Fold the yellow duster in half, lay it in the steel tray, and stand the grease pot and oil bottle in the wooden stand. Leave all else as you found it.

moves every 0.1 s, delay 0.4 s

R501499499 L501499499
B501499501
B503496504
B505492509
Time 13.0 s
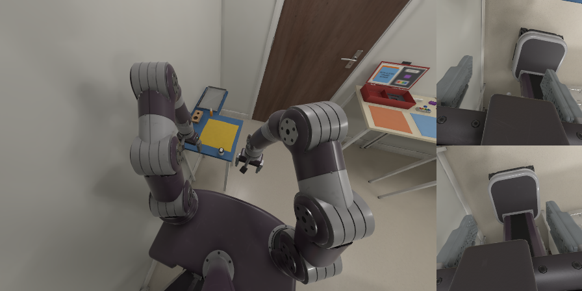C556 R537672328500600499594499465094e543553294 L463671358500600500593500464094e464551326

B508487514
B511483518
B513479523
R501500499 L501499499 B515476527
B519472531
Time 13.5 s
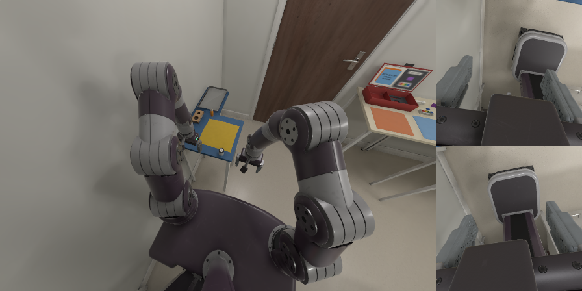C556 R538672328501600499594499465094e544553294 L464671358500600500593500464094e465551326

B521468535
B523465538
B526462542
B528459546
B530455549
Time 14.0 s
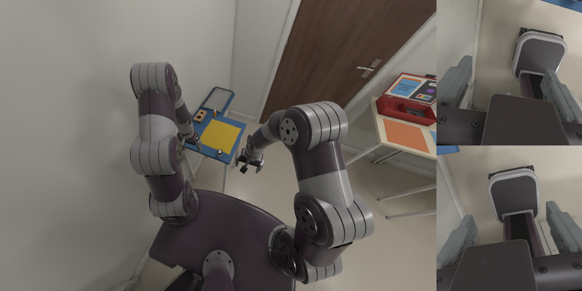C556 R538672328501600499594499465094e543553294 L464670358500600500593500464094e464551327

B532452553
B534451555
B536449557
B537447560
B538445562
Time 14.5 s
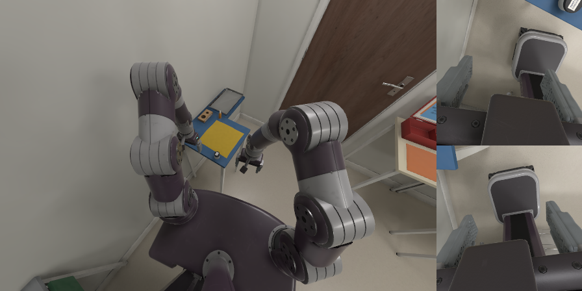C556 R537672328501600499594499465094e542553293 L464670358500600500593500464094e463551327

B539443563
B541442565
B542441566
B542440567
B542440568
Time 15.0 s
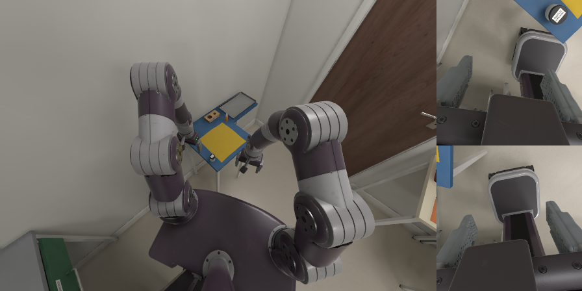C556 R537672328500600499594499465094e541553293 L463670358500600500593500464094e462551327

B543439569
B543439568
B542440567
B541442566
B541442566
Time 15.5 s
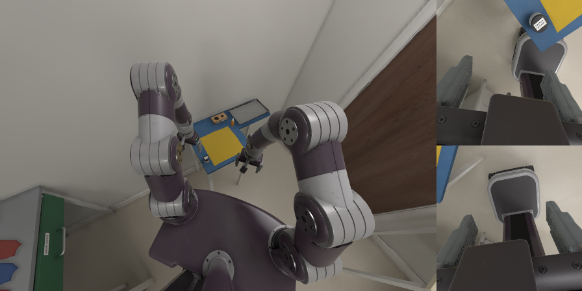C556 R537672328500600499594499465094e540553293 L463670358500600500593500464094e462551327

B540443563
B539444562
B537447560
B536448558
B535450556
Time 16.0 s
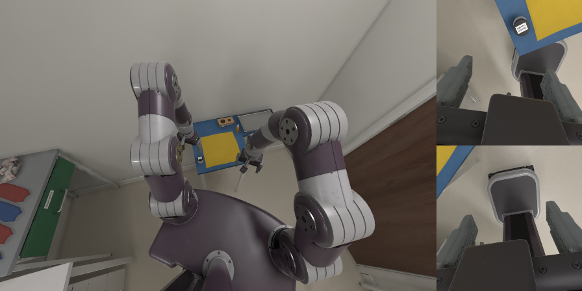C556 R537672328500600499594499465094e540553293 L463670358500600500593500464094e462551327

B533452554
B531455550
B529457547
B526461543
B524464540
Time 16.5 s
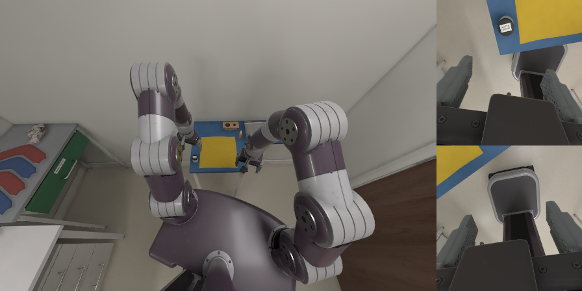C556 R537672328500600499594499465094e541553293 L463670358500600500593500464094e462551327

B522467537
B519471532
B517474528
B514478524
B511483519
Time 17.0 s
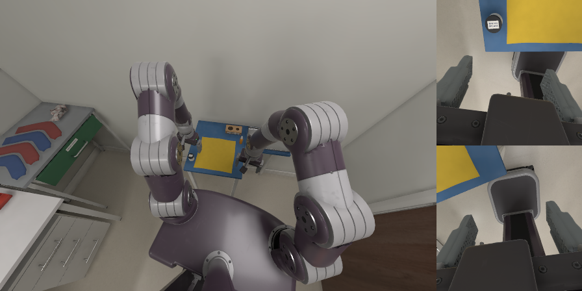C556 R537672328500600499594500465094e541553294 L463670357500600500593500464094e463551326

B509487514
B506490511
B503494506
hold
hold
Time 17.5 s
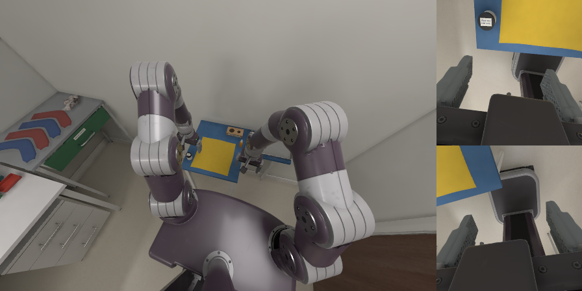C556 R537672327500600499594500465094e542553294 L463670357500600500593500464094e463551326

hold
hold
hold
hold
hold
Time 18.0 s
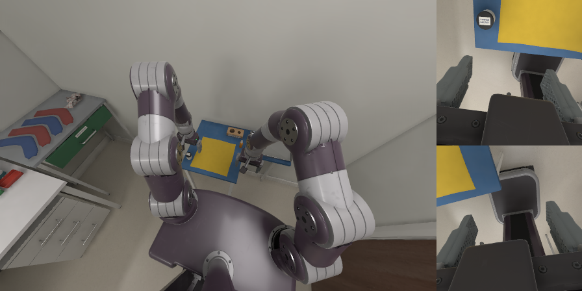C556 R537672328500600499594499465094e543553294 L463670357500600500593500464094e464551326

hold
R496508508500490500493 L501509505500510500493
R492518517500479500486 L503518511500520500486
R490521521500475500500 L503522513500523500500
R490521521501474500494 L503522513500524500494
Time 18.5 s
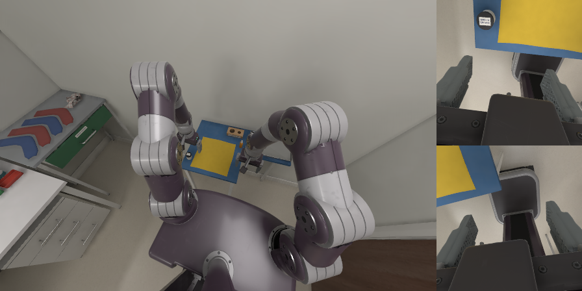C556 R537672328500600499594499465094e543553294 L463670357500600500593500464094e464551326

R490520519501474500500 L503521512501525500500
R490520519501473501493 L503520511501526500493
R490520520501472501500 L504521512501525500500
R491520520501472500493 L504521513501525500493
R491520520501472500500 L503521513501526500500
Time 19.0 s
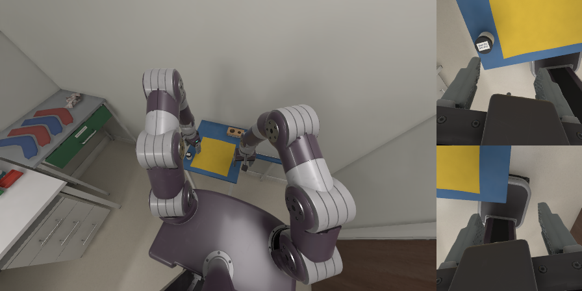C556 R533682337501600499600499504074e540563302 L465681364500600499573499432074e465559334

R490520521501473500493 L503521513501526500493
R490521520501473500500 L503521512500525500500
R490520520501473501494 L503520512500525500494
R490520520501473501500 L503521512501525500500
R490520520501474501493 L503521512501524500493
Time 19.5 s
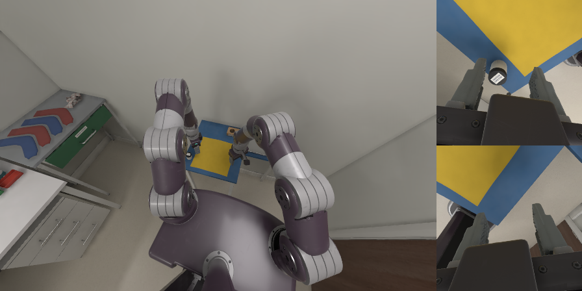C556 R527694349501600499584500554053e536576311 L466694371500600500531500405053e466571343

R490521520501474500500 L503521513501524500500
R491519519502477500500 L503519512501521500500
R494511511502486501500 L502511506501513500500
L501502501
hold
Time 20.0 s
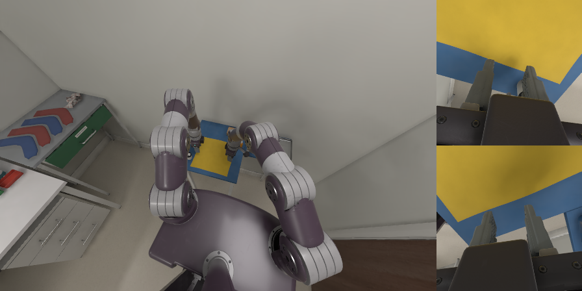C556 R522706360500600499547501588040e533593317 L468706379500600499484499401040e467584349

R501498499
R501499500500500500500
hold
hold
L501498498
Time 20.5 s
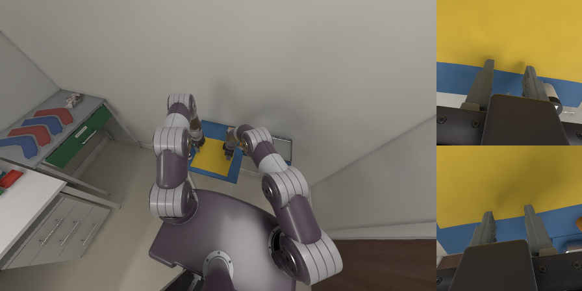C556 R520710364500600500531500595040e532601318 L468710382500600500468500405040e468590351

hold
hold
hold
R501510498 L501508499
R501520498 L502516498
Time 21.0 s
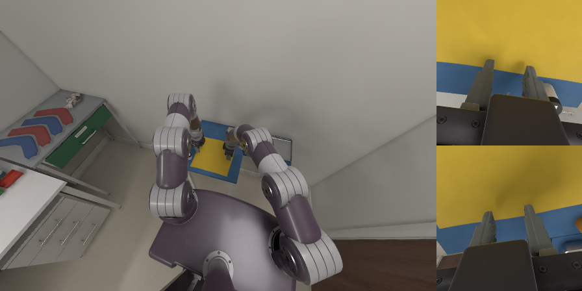C556 R520710365500600500531500595040e532601318 L468710381500600500468500405040e468590351

R501520498 L502517498
R501515498 L501513499
R500508498 L500507499
R500504498500500500490 L500504498500500500492
R500505498500500500490
R500505498500500500490 L500505498499500500490
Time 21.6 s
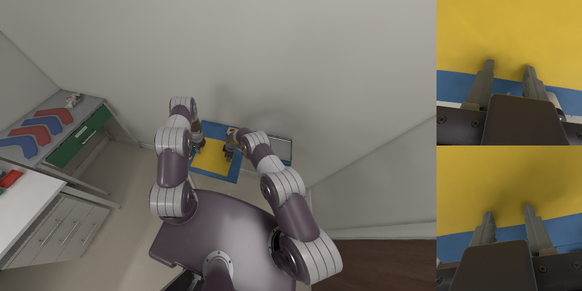C556 R520717364500600500531500595040e532608319 L469716381500600500468500405040e468595352

R501506499500500500495 L500506498
R501506499500500500490 L500506498500500500490
L500506498500500500490
R501505499500500500490 L500505498499500500492
hold
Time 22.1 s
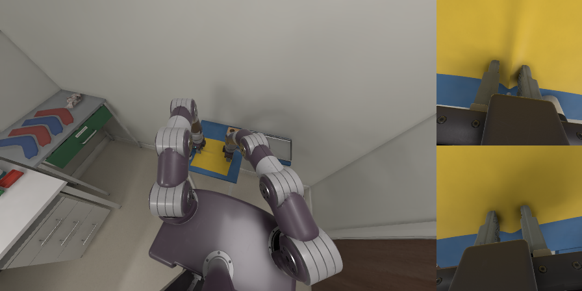C556 R520718365500600500531500595031e532610320 L469717383500600500468500405027e468597353

R501504499500500500493 L500504499499500500494
R501503499 L500503498
L500502498
R500502498
R500501498 L500501498
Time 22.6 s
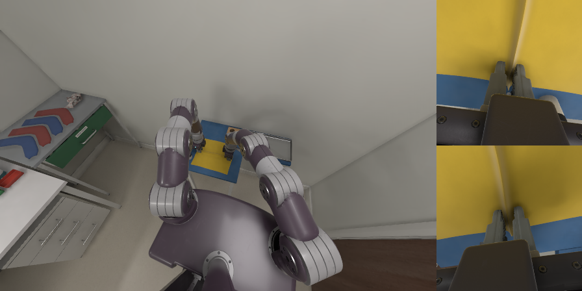C556 R520718365500600500531500595015e532610320 L469717383500600500468500405013e468597353

R501501499500500500495 L500500498
R501500499
L500500498500500500495
hold
hold
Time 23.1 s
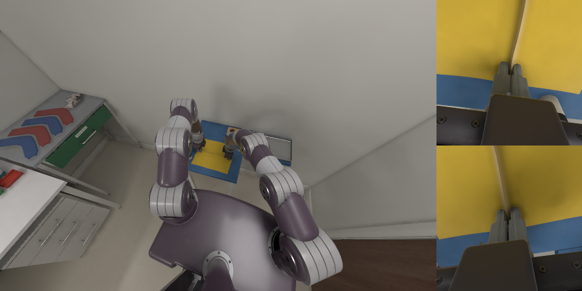C556 R520718365500600500531500595006e532609319 L469717382500600500468500405005e468596353

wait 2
R501489498 L501489498
R501478498501500500500 L501478498501500499500
R500468498502500500500 L500468499502500499500
R500462498503500499500 L500463498503499499500
R501458498504500498500 L500459499504500499500
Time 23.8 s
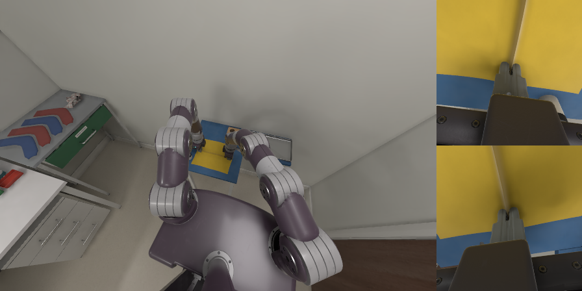C556 R520718365500600500531500595003e532609319 L469717382500600500468500405002e468596352

R501456499504500498500 L500457499504500499500
R500455499504500498500 L500456499504500498500
R500455498505500498500 L500457499505500498500
R501454498505500498500 L500456499505500499500
R501455499504500498500 L501456499505500499500
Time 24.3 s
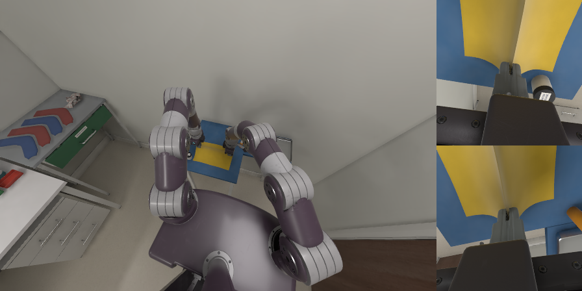C556 R520701364501600505531494595003e532591316 L469700381502600505469506405002e467580347

R501456499504500498500 L501457499504500498500
R501458499504500498500 L500459500504500498500
R500474499503500499500 L500475500
hold
L501499500
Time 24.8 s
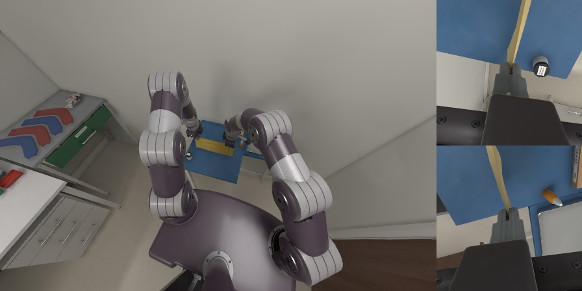C556 R520676365505599515531485594003e532571308 L469676381504599515469516406002e466561335

R501500500 L501499500
hold
L500498498501500500500
R501498497
R501498496
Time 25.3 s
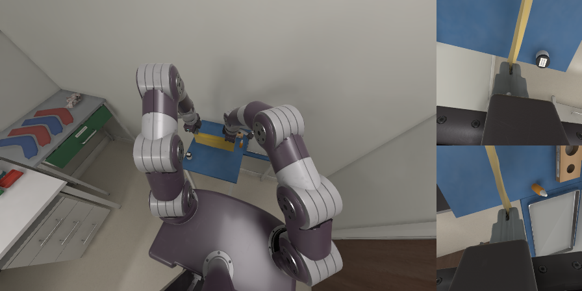C556 R520665365506598519531480593003e533564303 L469665381506598518469519407002e465553329

hold
hold
hold
hold
hold
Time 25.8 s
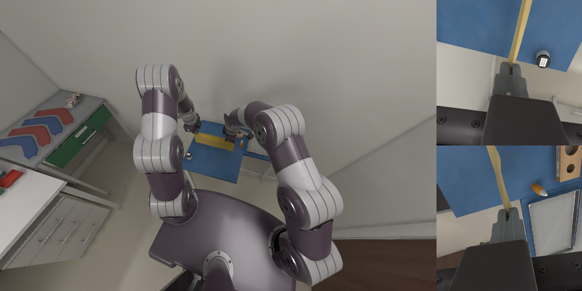C556 R520665364506598519531480593003e533563303 L469665381507598519469520407002e465553329

hold
hold
hold
hold
hold
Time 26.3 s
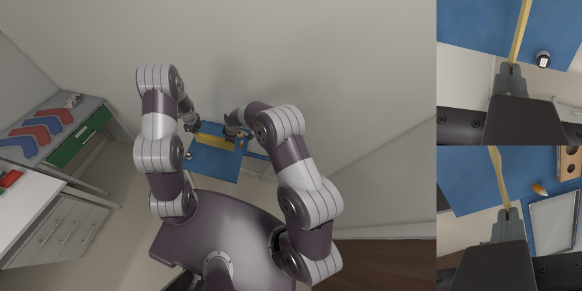C556 R520665364506598519531480593003e533563302 L469665381507598519469520407002e465553329

hold
hold
hold
hold
hold
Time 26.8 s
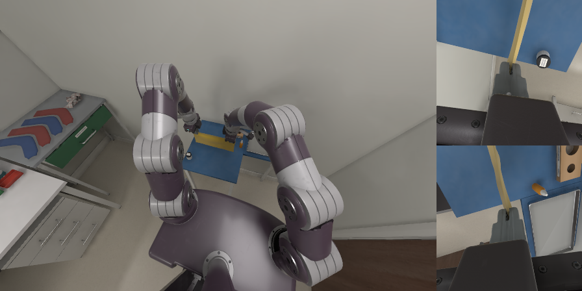C556 R520665364506598519531480593003e533563302 L469665381507598519469520407002e465553329

hold
R524499505503500499500 L523499504503500500500
R547499512506500498500 L546499510506499499500
R557499514507500498500 L555499513508499498500
R557499514508500497500 L555499513508500497500
R554499513508500496500 L554499512508500497500
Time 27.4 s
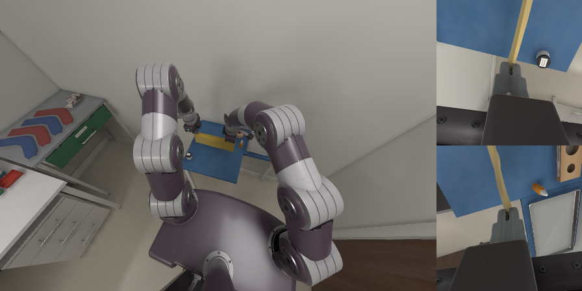C556 R521665364506598520531479593003e533563302 L470665382507598519469520407002e466553329

R554499513507499496500 L553499512508500497500
R554498514507499497500 L553499512507500497500
R555498514508500497500 L554499512507500497500
R556499514508500497500 L555500512508500498500
R555500514508500497500 L554500512508500498500
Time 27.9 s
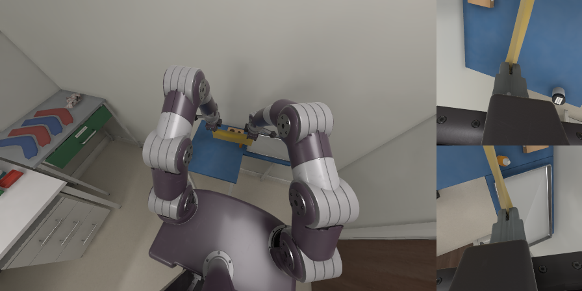C556 R550665372510594532529467590003e546561304 L499665389510594532471534410002e480556330

R555500514508500497500 L554501513508499497500
R554500514508500497500 L553502513508499497500
R554501515508500497500 L551503513508500497500
R553503514508500497500 L550504512508500498500
R550506513507500497500 L548508512507500498500
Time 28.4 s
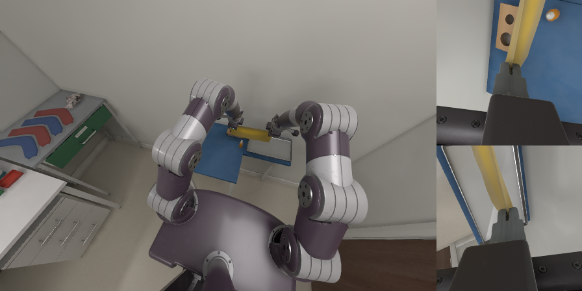C556 R579666380513589544526454585003e562564306 L528666396513589544473546415002e494564329

R545509513507500498500 L543510512507500498500
R538514513507500498500 L536515512506500498500
R531519512506500498500 L529520512506500498500
R522524511505500498500 L521525512505500498500
R515528510504500498500 L514529510504500498500
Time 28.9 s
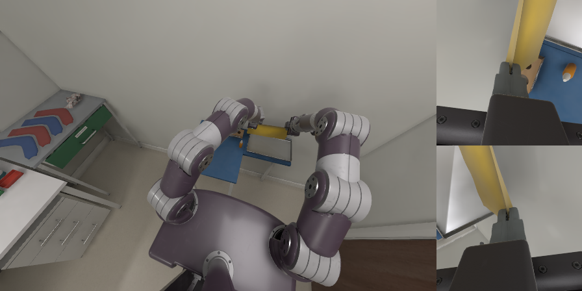C556 R607669387516582555524443579003e576572307 L556669403516582555476557422002e508579328

R508529506 L506531505
R502528499 L500530498
R496525488 L495526488
R493521479500500500500 L491522479499500501500
R493519476499500500500 L490519475
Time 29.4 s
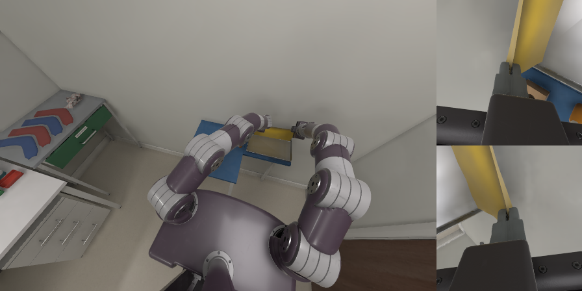C556 R621682393518577561522437574003e584594308 L569683409518577561478564426002e517600330

R493520476498500500500 L491520475498499501500
R493521477497501500500 L491522477497499501500
R494522479497501501500 L491523479497500501500
R494523479497500501500 L491524479497500501500
R494522479498500500500 L491523479497500501500
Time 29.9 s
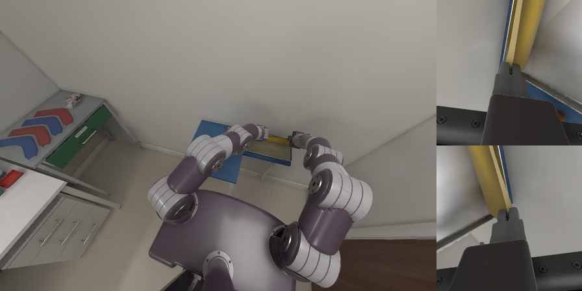C556 R619696385517578560522437575003e583606303 L567696401518578560478563426002e517609328

R494522479498500500500 L491523478497500501500
R494521480497500500500 L491522479497499502500
R496513487 L493514487
hold
R499500499 L497500499500500500500
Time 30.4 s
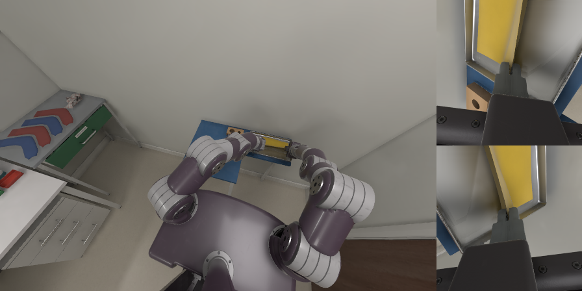C556 R615708374516581556523442578003e581613297 L564709389517581556477558422002e516615323

hold
hold
R499498499500500500510 L497499499500500501510
R499497498500500500514 L497499498500500501514
R498497498 L497498498
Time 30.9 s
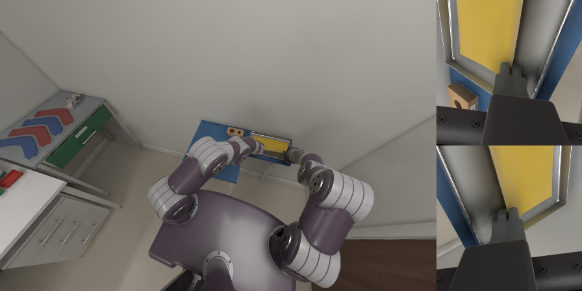C556 R614713370516583554523444579003e580617294 L563714385516582554477557421002e516618321

R498495497500500500503 L496497496500500500504
R497487493 L494489492500498499500
R496480489500500500507 L489479489499495498504
R497478488 L478475488498489496500
R498479489500500500507 L467477489497482493504
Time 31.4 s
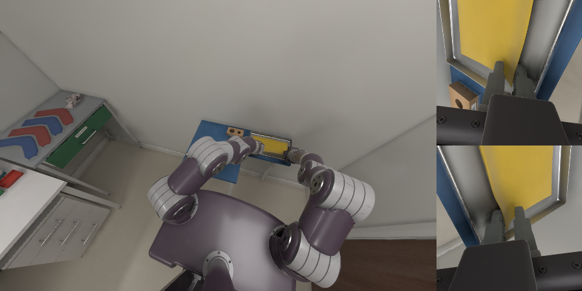C556 R614713369516583554523444579020e580616294 L562713385516582554476557421019e515617321

R499482491 L459480491496477491500
R500483492500500500507 L454482492495474489504
R500484492 L452485492496472489500
R500483492500500500508 L452487491496472490504
R500483491 L451490491496472490500
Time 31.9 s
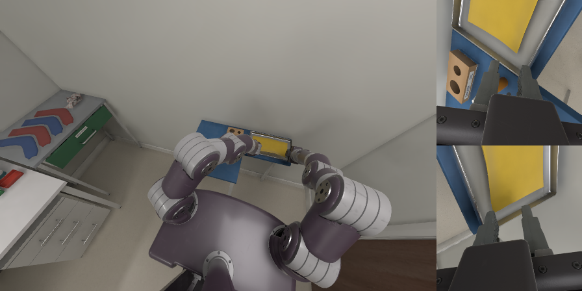C556 R613703364516582554523443579034e579608290 L551703380512583554498555417028e509607316

R501483491500500500507 L450494490497471489504
R501484492 L449497490498471489500
R501485493499500500506 L448498490498471490504
R500486492 L448500490499471491500
R500486492500500500505e500484497 L449500489499472491504
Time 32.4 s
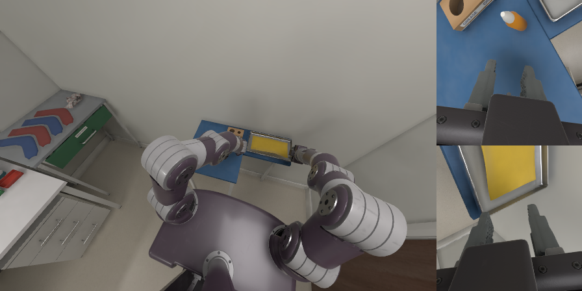C556 R614694360516582555523443579055e578600285 L525696375503586552551543426040e495596311

R500487493 L449499489500471491500e485487506
R500488494500500500504 L449500489501471491504
R501490495 L449499490502471491500
R500493496 L448500489502471491504
R500495497 L449499490502471491500
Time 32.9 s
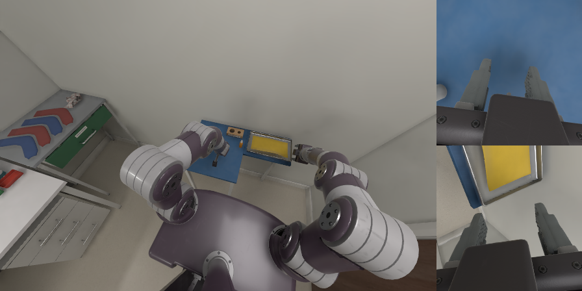C556 R614686356516582554523443579067e577591282 L498695370494587549589527463048e485586311

R500496498 L450499490502471492504
L454502492503473493500
L459506496503477494500
L468513501502484496500e486510516
L478517505501490498500e490514520
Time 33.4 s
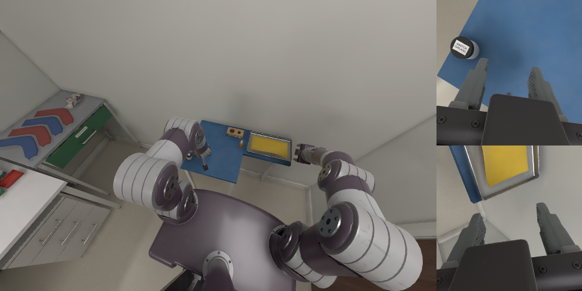C556 R615682354516582554523443579071e577588280 L470696366484588546598510515060e475582313

L488512504501495499500e495510514
Le499503505
hold
hold
hold
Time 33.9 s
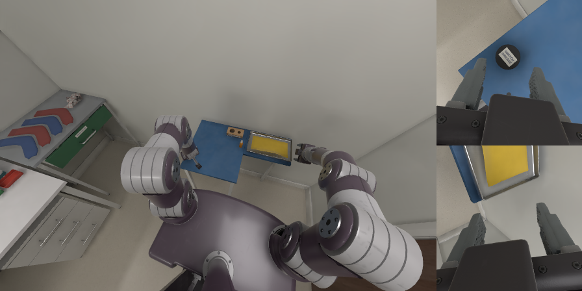C556 R615682354516583554523444579071e577587280 L453702366479588542589500545060e466585319

hold
R499499500
R498500501 L499499500
hold
hold
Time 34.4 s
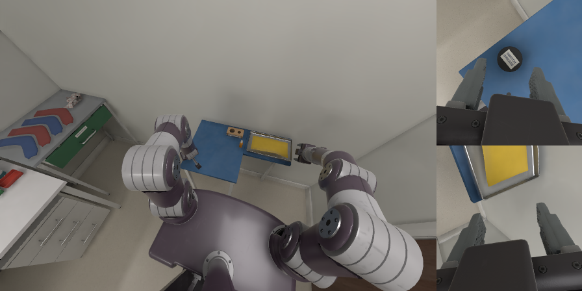C556 R615681354516583554523444579071e577587280 L453702366478588543589500545060e465585320

L496504506
L493510512e496510516
Re500499500 L493513512e497513516
L495514508
L497508503
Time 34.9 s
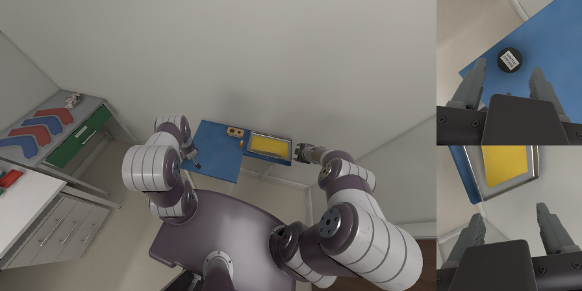C556 R615682355516583554523444579071e577587280 L453702367479588543589500545060e465585320

L499501500
hold
L500499499500500501460
L500499499500500501460
L500500499500500500460
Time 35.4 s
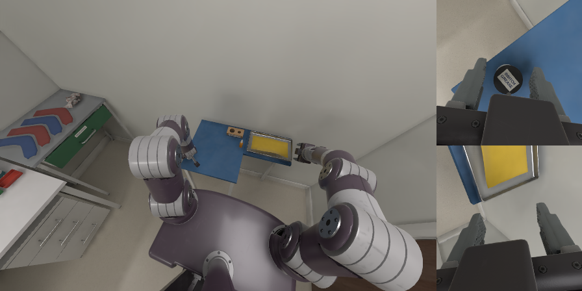C556 R615681354516583554523444579071e577586280 L450708371478588543589500545060e463591325

R500499499 L500499499500500500490
L500499499500500500490
L500500499500500500490
hold
hold
hold
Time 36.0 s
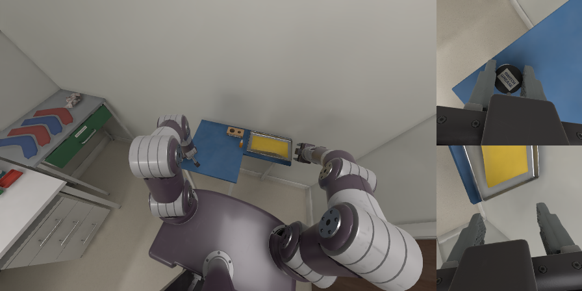C556 R615681355516583554523444579071e577587280 L450708371478588543589501545035e464591326

hold
L504490502
L510482506500502499500
L520483513500504500500e511488501
L530490520500506500500
L537494525500507500500
L540495526500508499500
L540496526501509499500
L541496526501509499500
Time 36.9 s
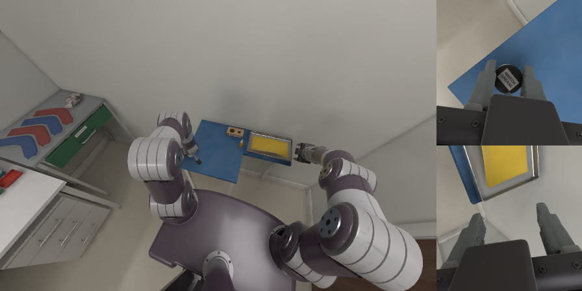C556 R615681355516583554523444579071e577587280 L455703374479588543590501543035e467587326

L541495526500509499500
L540495526500509500500
L540496526501509500500
L541495527501508499500
L540495527501508499500
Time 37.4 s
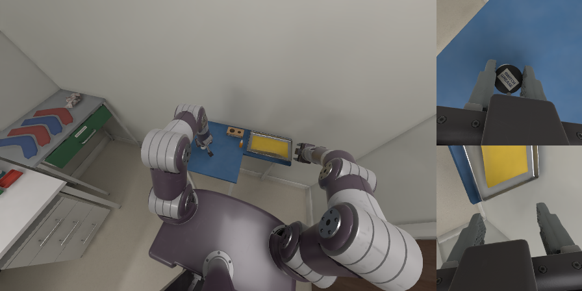C556 R615681354516583554523444579071e577587280 L477701388486588546596501529035e479587334

L540495527501509499500
L541496527500509499500
L540496527501508500500
L536497525501507500500
L533498523501506499500
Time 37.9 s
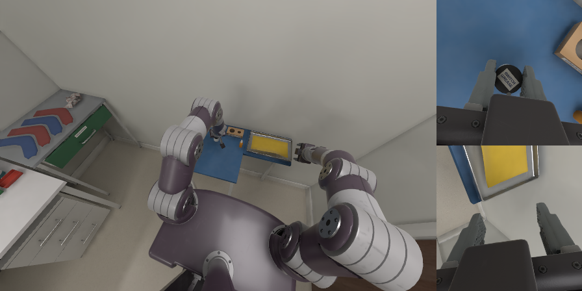C556 R614681354516583554523443579071e577587280 L499699403493588547599501514035e491588342

L529500520501505499500
L522502516
L512501509
hold
hold
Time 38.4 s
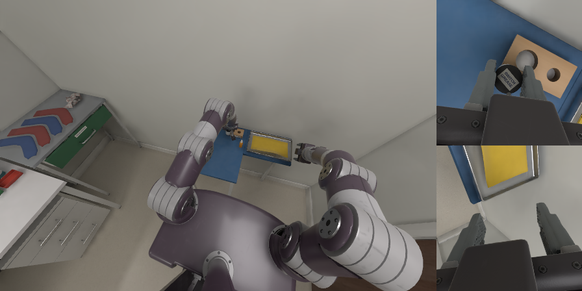C556 R614681354516583554523444579071e577586280 L520698416499588547600501500035e500595347

L498499499
hold
hold
L499499498
L498499498
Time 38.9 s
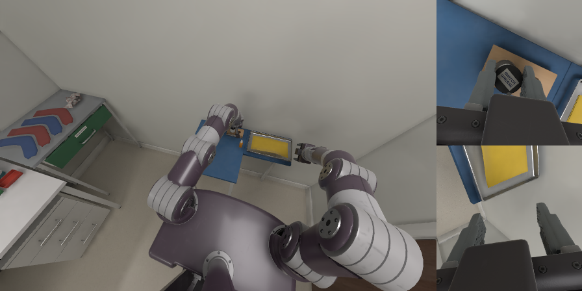C556 R614681354516583554523444579071e577586280 L527699420501588548600500497035e502601347

hold
hold
hold
L499499501
L498500504
L498507503
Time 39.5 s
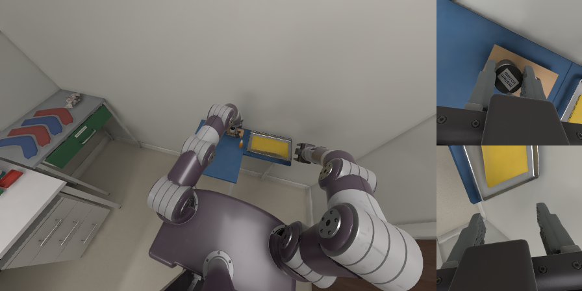C556 R614681354516583554523444579071e577587280 L526699420501588548600500498035e502601347

L499513500
L499513499
L499511499
L499506499
hold
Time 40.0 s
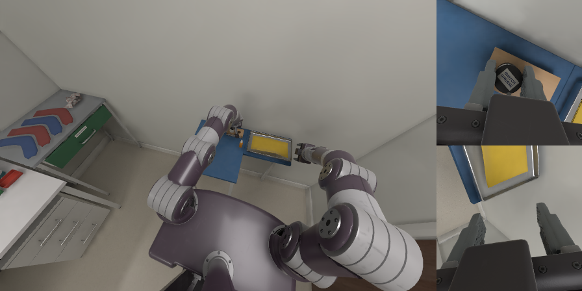C556 R614681354516583554523444579071e577587280 L526701422501588547600501498035e502603348

hold
L500499499500500500515
hold
L499499498
hold
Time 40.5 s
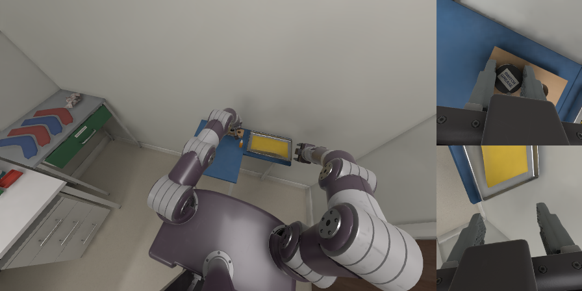C556 R614681354516583554523444579071e577587280 L526706422501588548600501498035e502608348

L499497497
L501488490
L503479481500498500500
L507478471500494500500
L512483463500490500500
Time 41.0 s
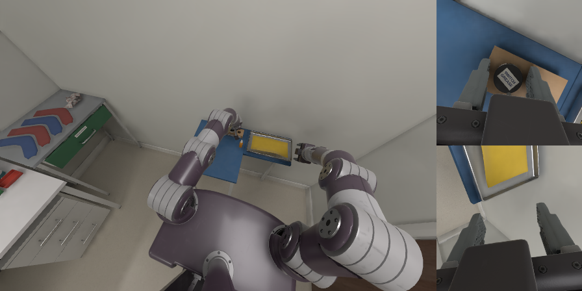C556 R614681354516583554523444579071e577587280 L526706421501588548600501498050e502608348

L516487456500487500500
L519490452500486500500
L518493455499486501500
L516497459499486501500
L513502469500488500500
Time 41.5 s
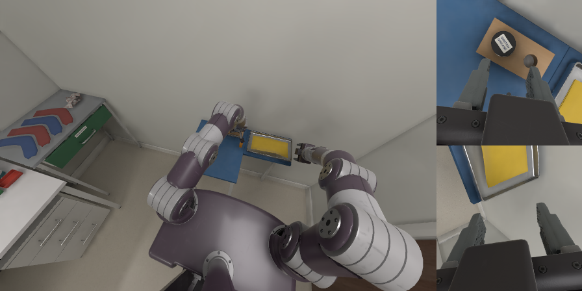C556 R614681354516583554523444579071e577587280 L531697408496588548600500508050e507595343

L508508479500491500500
L502515490499494500500
L499518498499497500500
L498512501
hold
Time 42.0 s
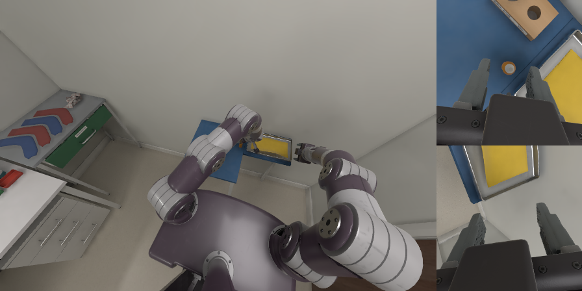C556 R614681355516583554523444579071e577587280 L540695388485587546595500532050e518589332

L499499499
hold
L499500500
L498504505
L496508510
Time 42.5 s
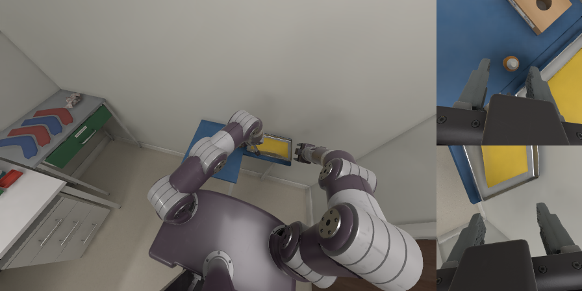C556 R614681354516583554523444579071e577587280 L540701386483588545593500536050e521595331

L496512510
L496512508
L497507504
hold
hold
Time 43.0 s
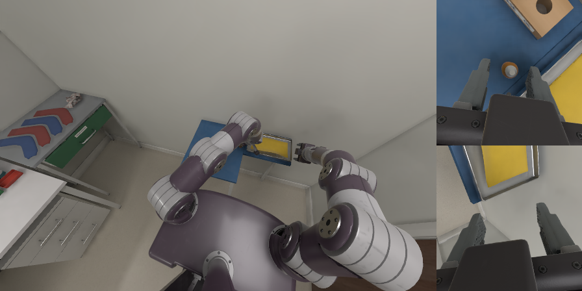C556 R614681354516583554523444579071e577587280 L539704389483588544593501536050e520598333

L499499499501500500460
L499499499501500500460
L499499500500500500470
hold
L499499499
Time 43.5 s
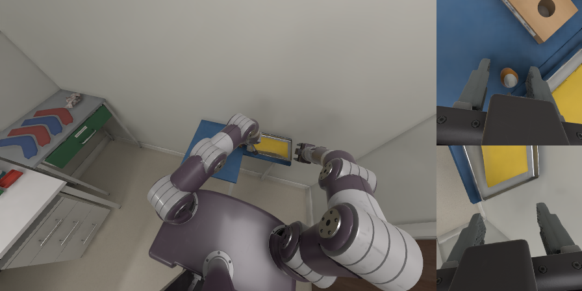C556 R614681354516583554523443579071e577587280 L539707391483588545593500536045e520602334

hold
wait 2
L499489502500501500500
L499481507500504500500
L499480515500511500500
L499484524500517500500
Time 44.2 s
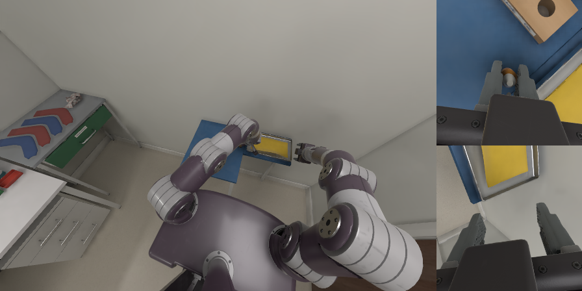C556 R614681354516583554523444579071e577587280 L539707391482588545593500536021e520602334

L499486531500520499500
L499489533500521499500
L499492531500519499500
L499494529501515499500
L498498525501510500500
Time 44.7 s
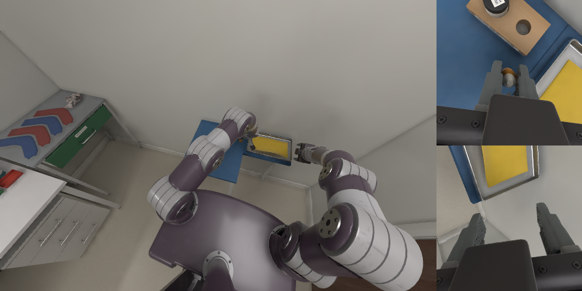C556 R614681355516582554523443579071e577587280 L539699400491588547599501517021e516596337

L498501521501506500500
L499501512500503499500
hold
hold
hold
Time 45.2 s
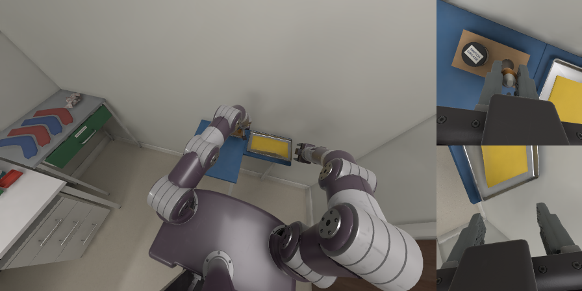C556 R614681354516582554523443579071e577587280 L539697415505588548599501489021e508599343

L499504498
L498510498
L499513498
L499512499501500500500
L499511499
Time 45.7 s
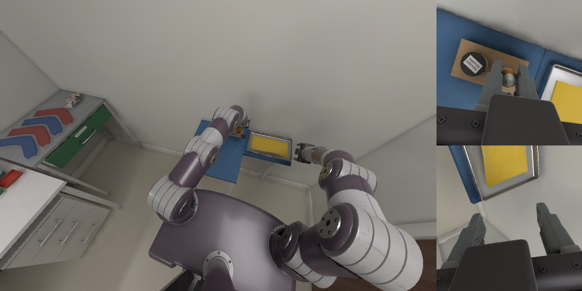C556 R614681354516583554523443579071e577587280 L539697418507588547599500487021e507602345

L499509499
hold
L499500499500500500500
hold
hold
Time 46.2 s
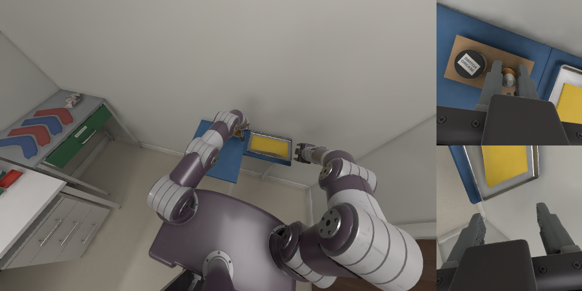C556 R614681354516583554523444579071e577587280 L539704417506588548599500487021e507608345

L499499498500500500514
hold
hold
hold
L499497498
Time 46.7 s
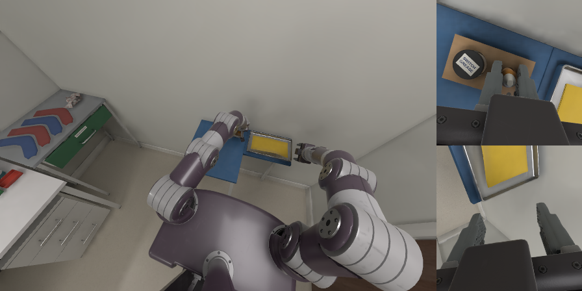C556 R614681354516583554523444579071e577587280 L539705417506588548599500487021e507609345

L499487493
L498477487
L497472483
L497471480500500500515
L496470477
L496470473499500500530
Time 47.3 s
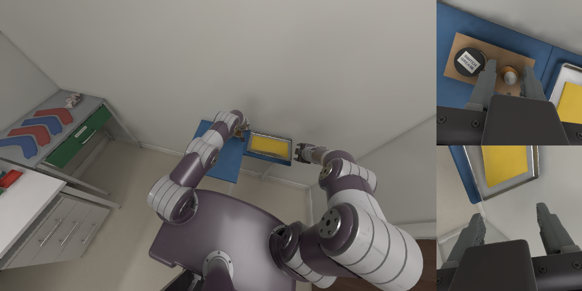C556 R614681354516583554523444579071e577587280 L539703416506588548599500487035e508606344

L495470469
L495471468
L496482478
L497494491
hold
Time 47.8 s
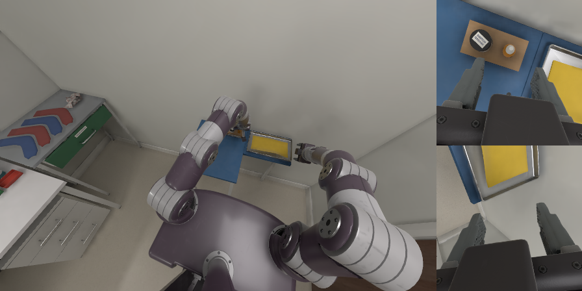C556 R614681354516583554523444579071e577587280 L537687406507587548599500487070e507585339

hold
hold
hold
hold
hold
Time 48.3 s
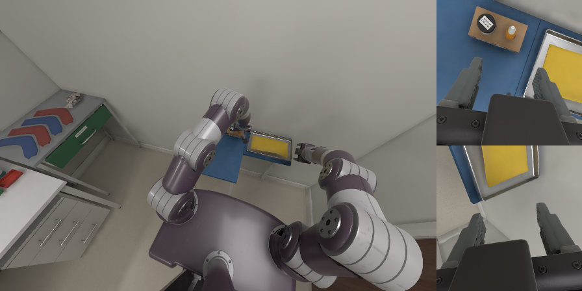C556 R614681355516583554523444579071e577587280 L536679398507588548599500487070e507575334

hold
hold
hold
hold
hold
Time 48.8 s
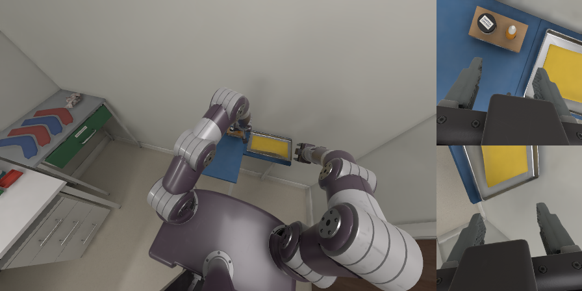C556 R614681354516583554523443579071e577587280 L536679397506588548599500487070e507575334

hold
hold
hold
hold
hold
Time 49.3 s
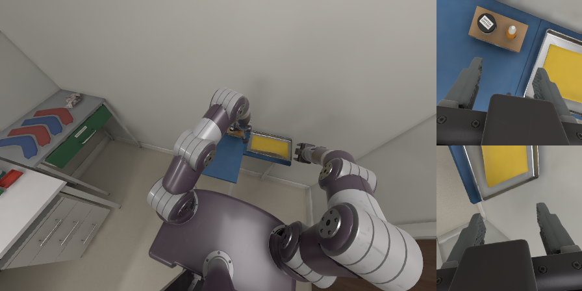C556 R614681354516583554523444579071e577587280 L536679397506588548599500487070e507575334

hold
hold
hold
hold
hold
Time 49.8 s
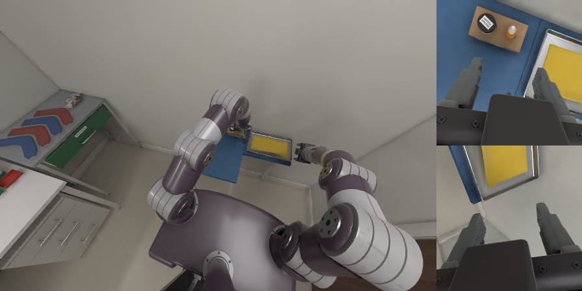C556 R614681354516583554523444579071e577587280 L536679397506588548599500487070e507575334

done
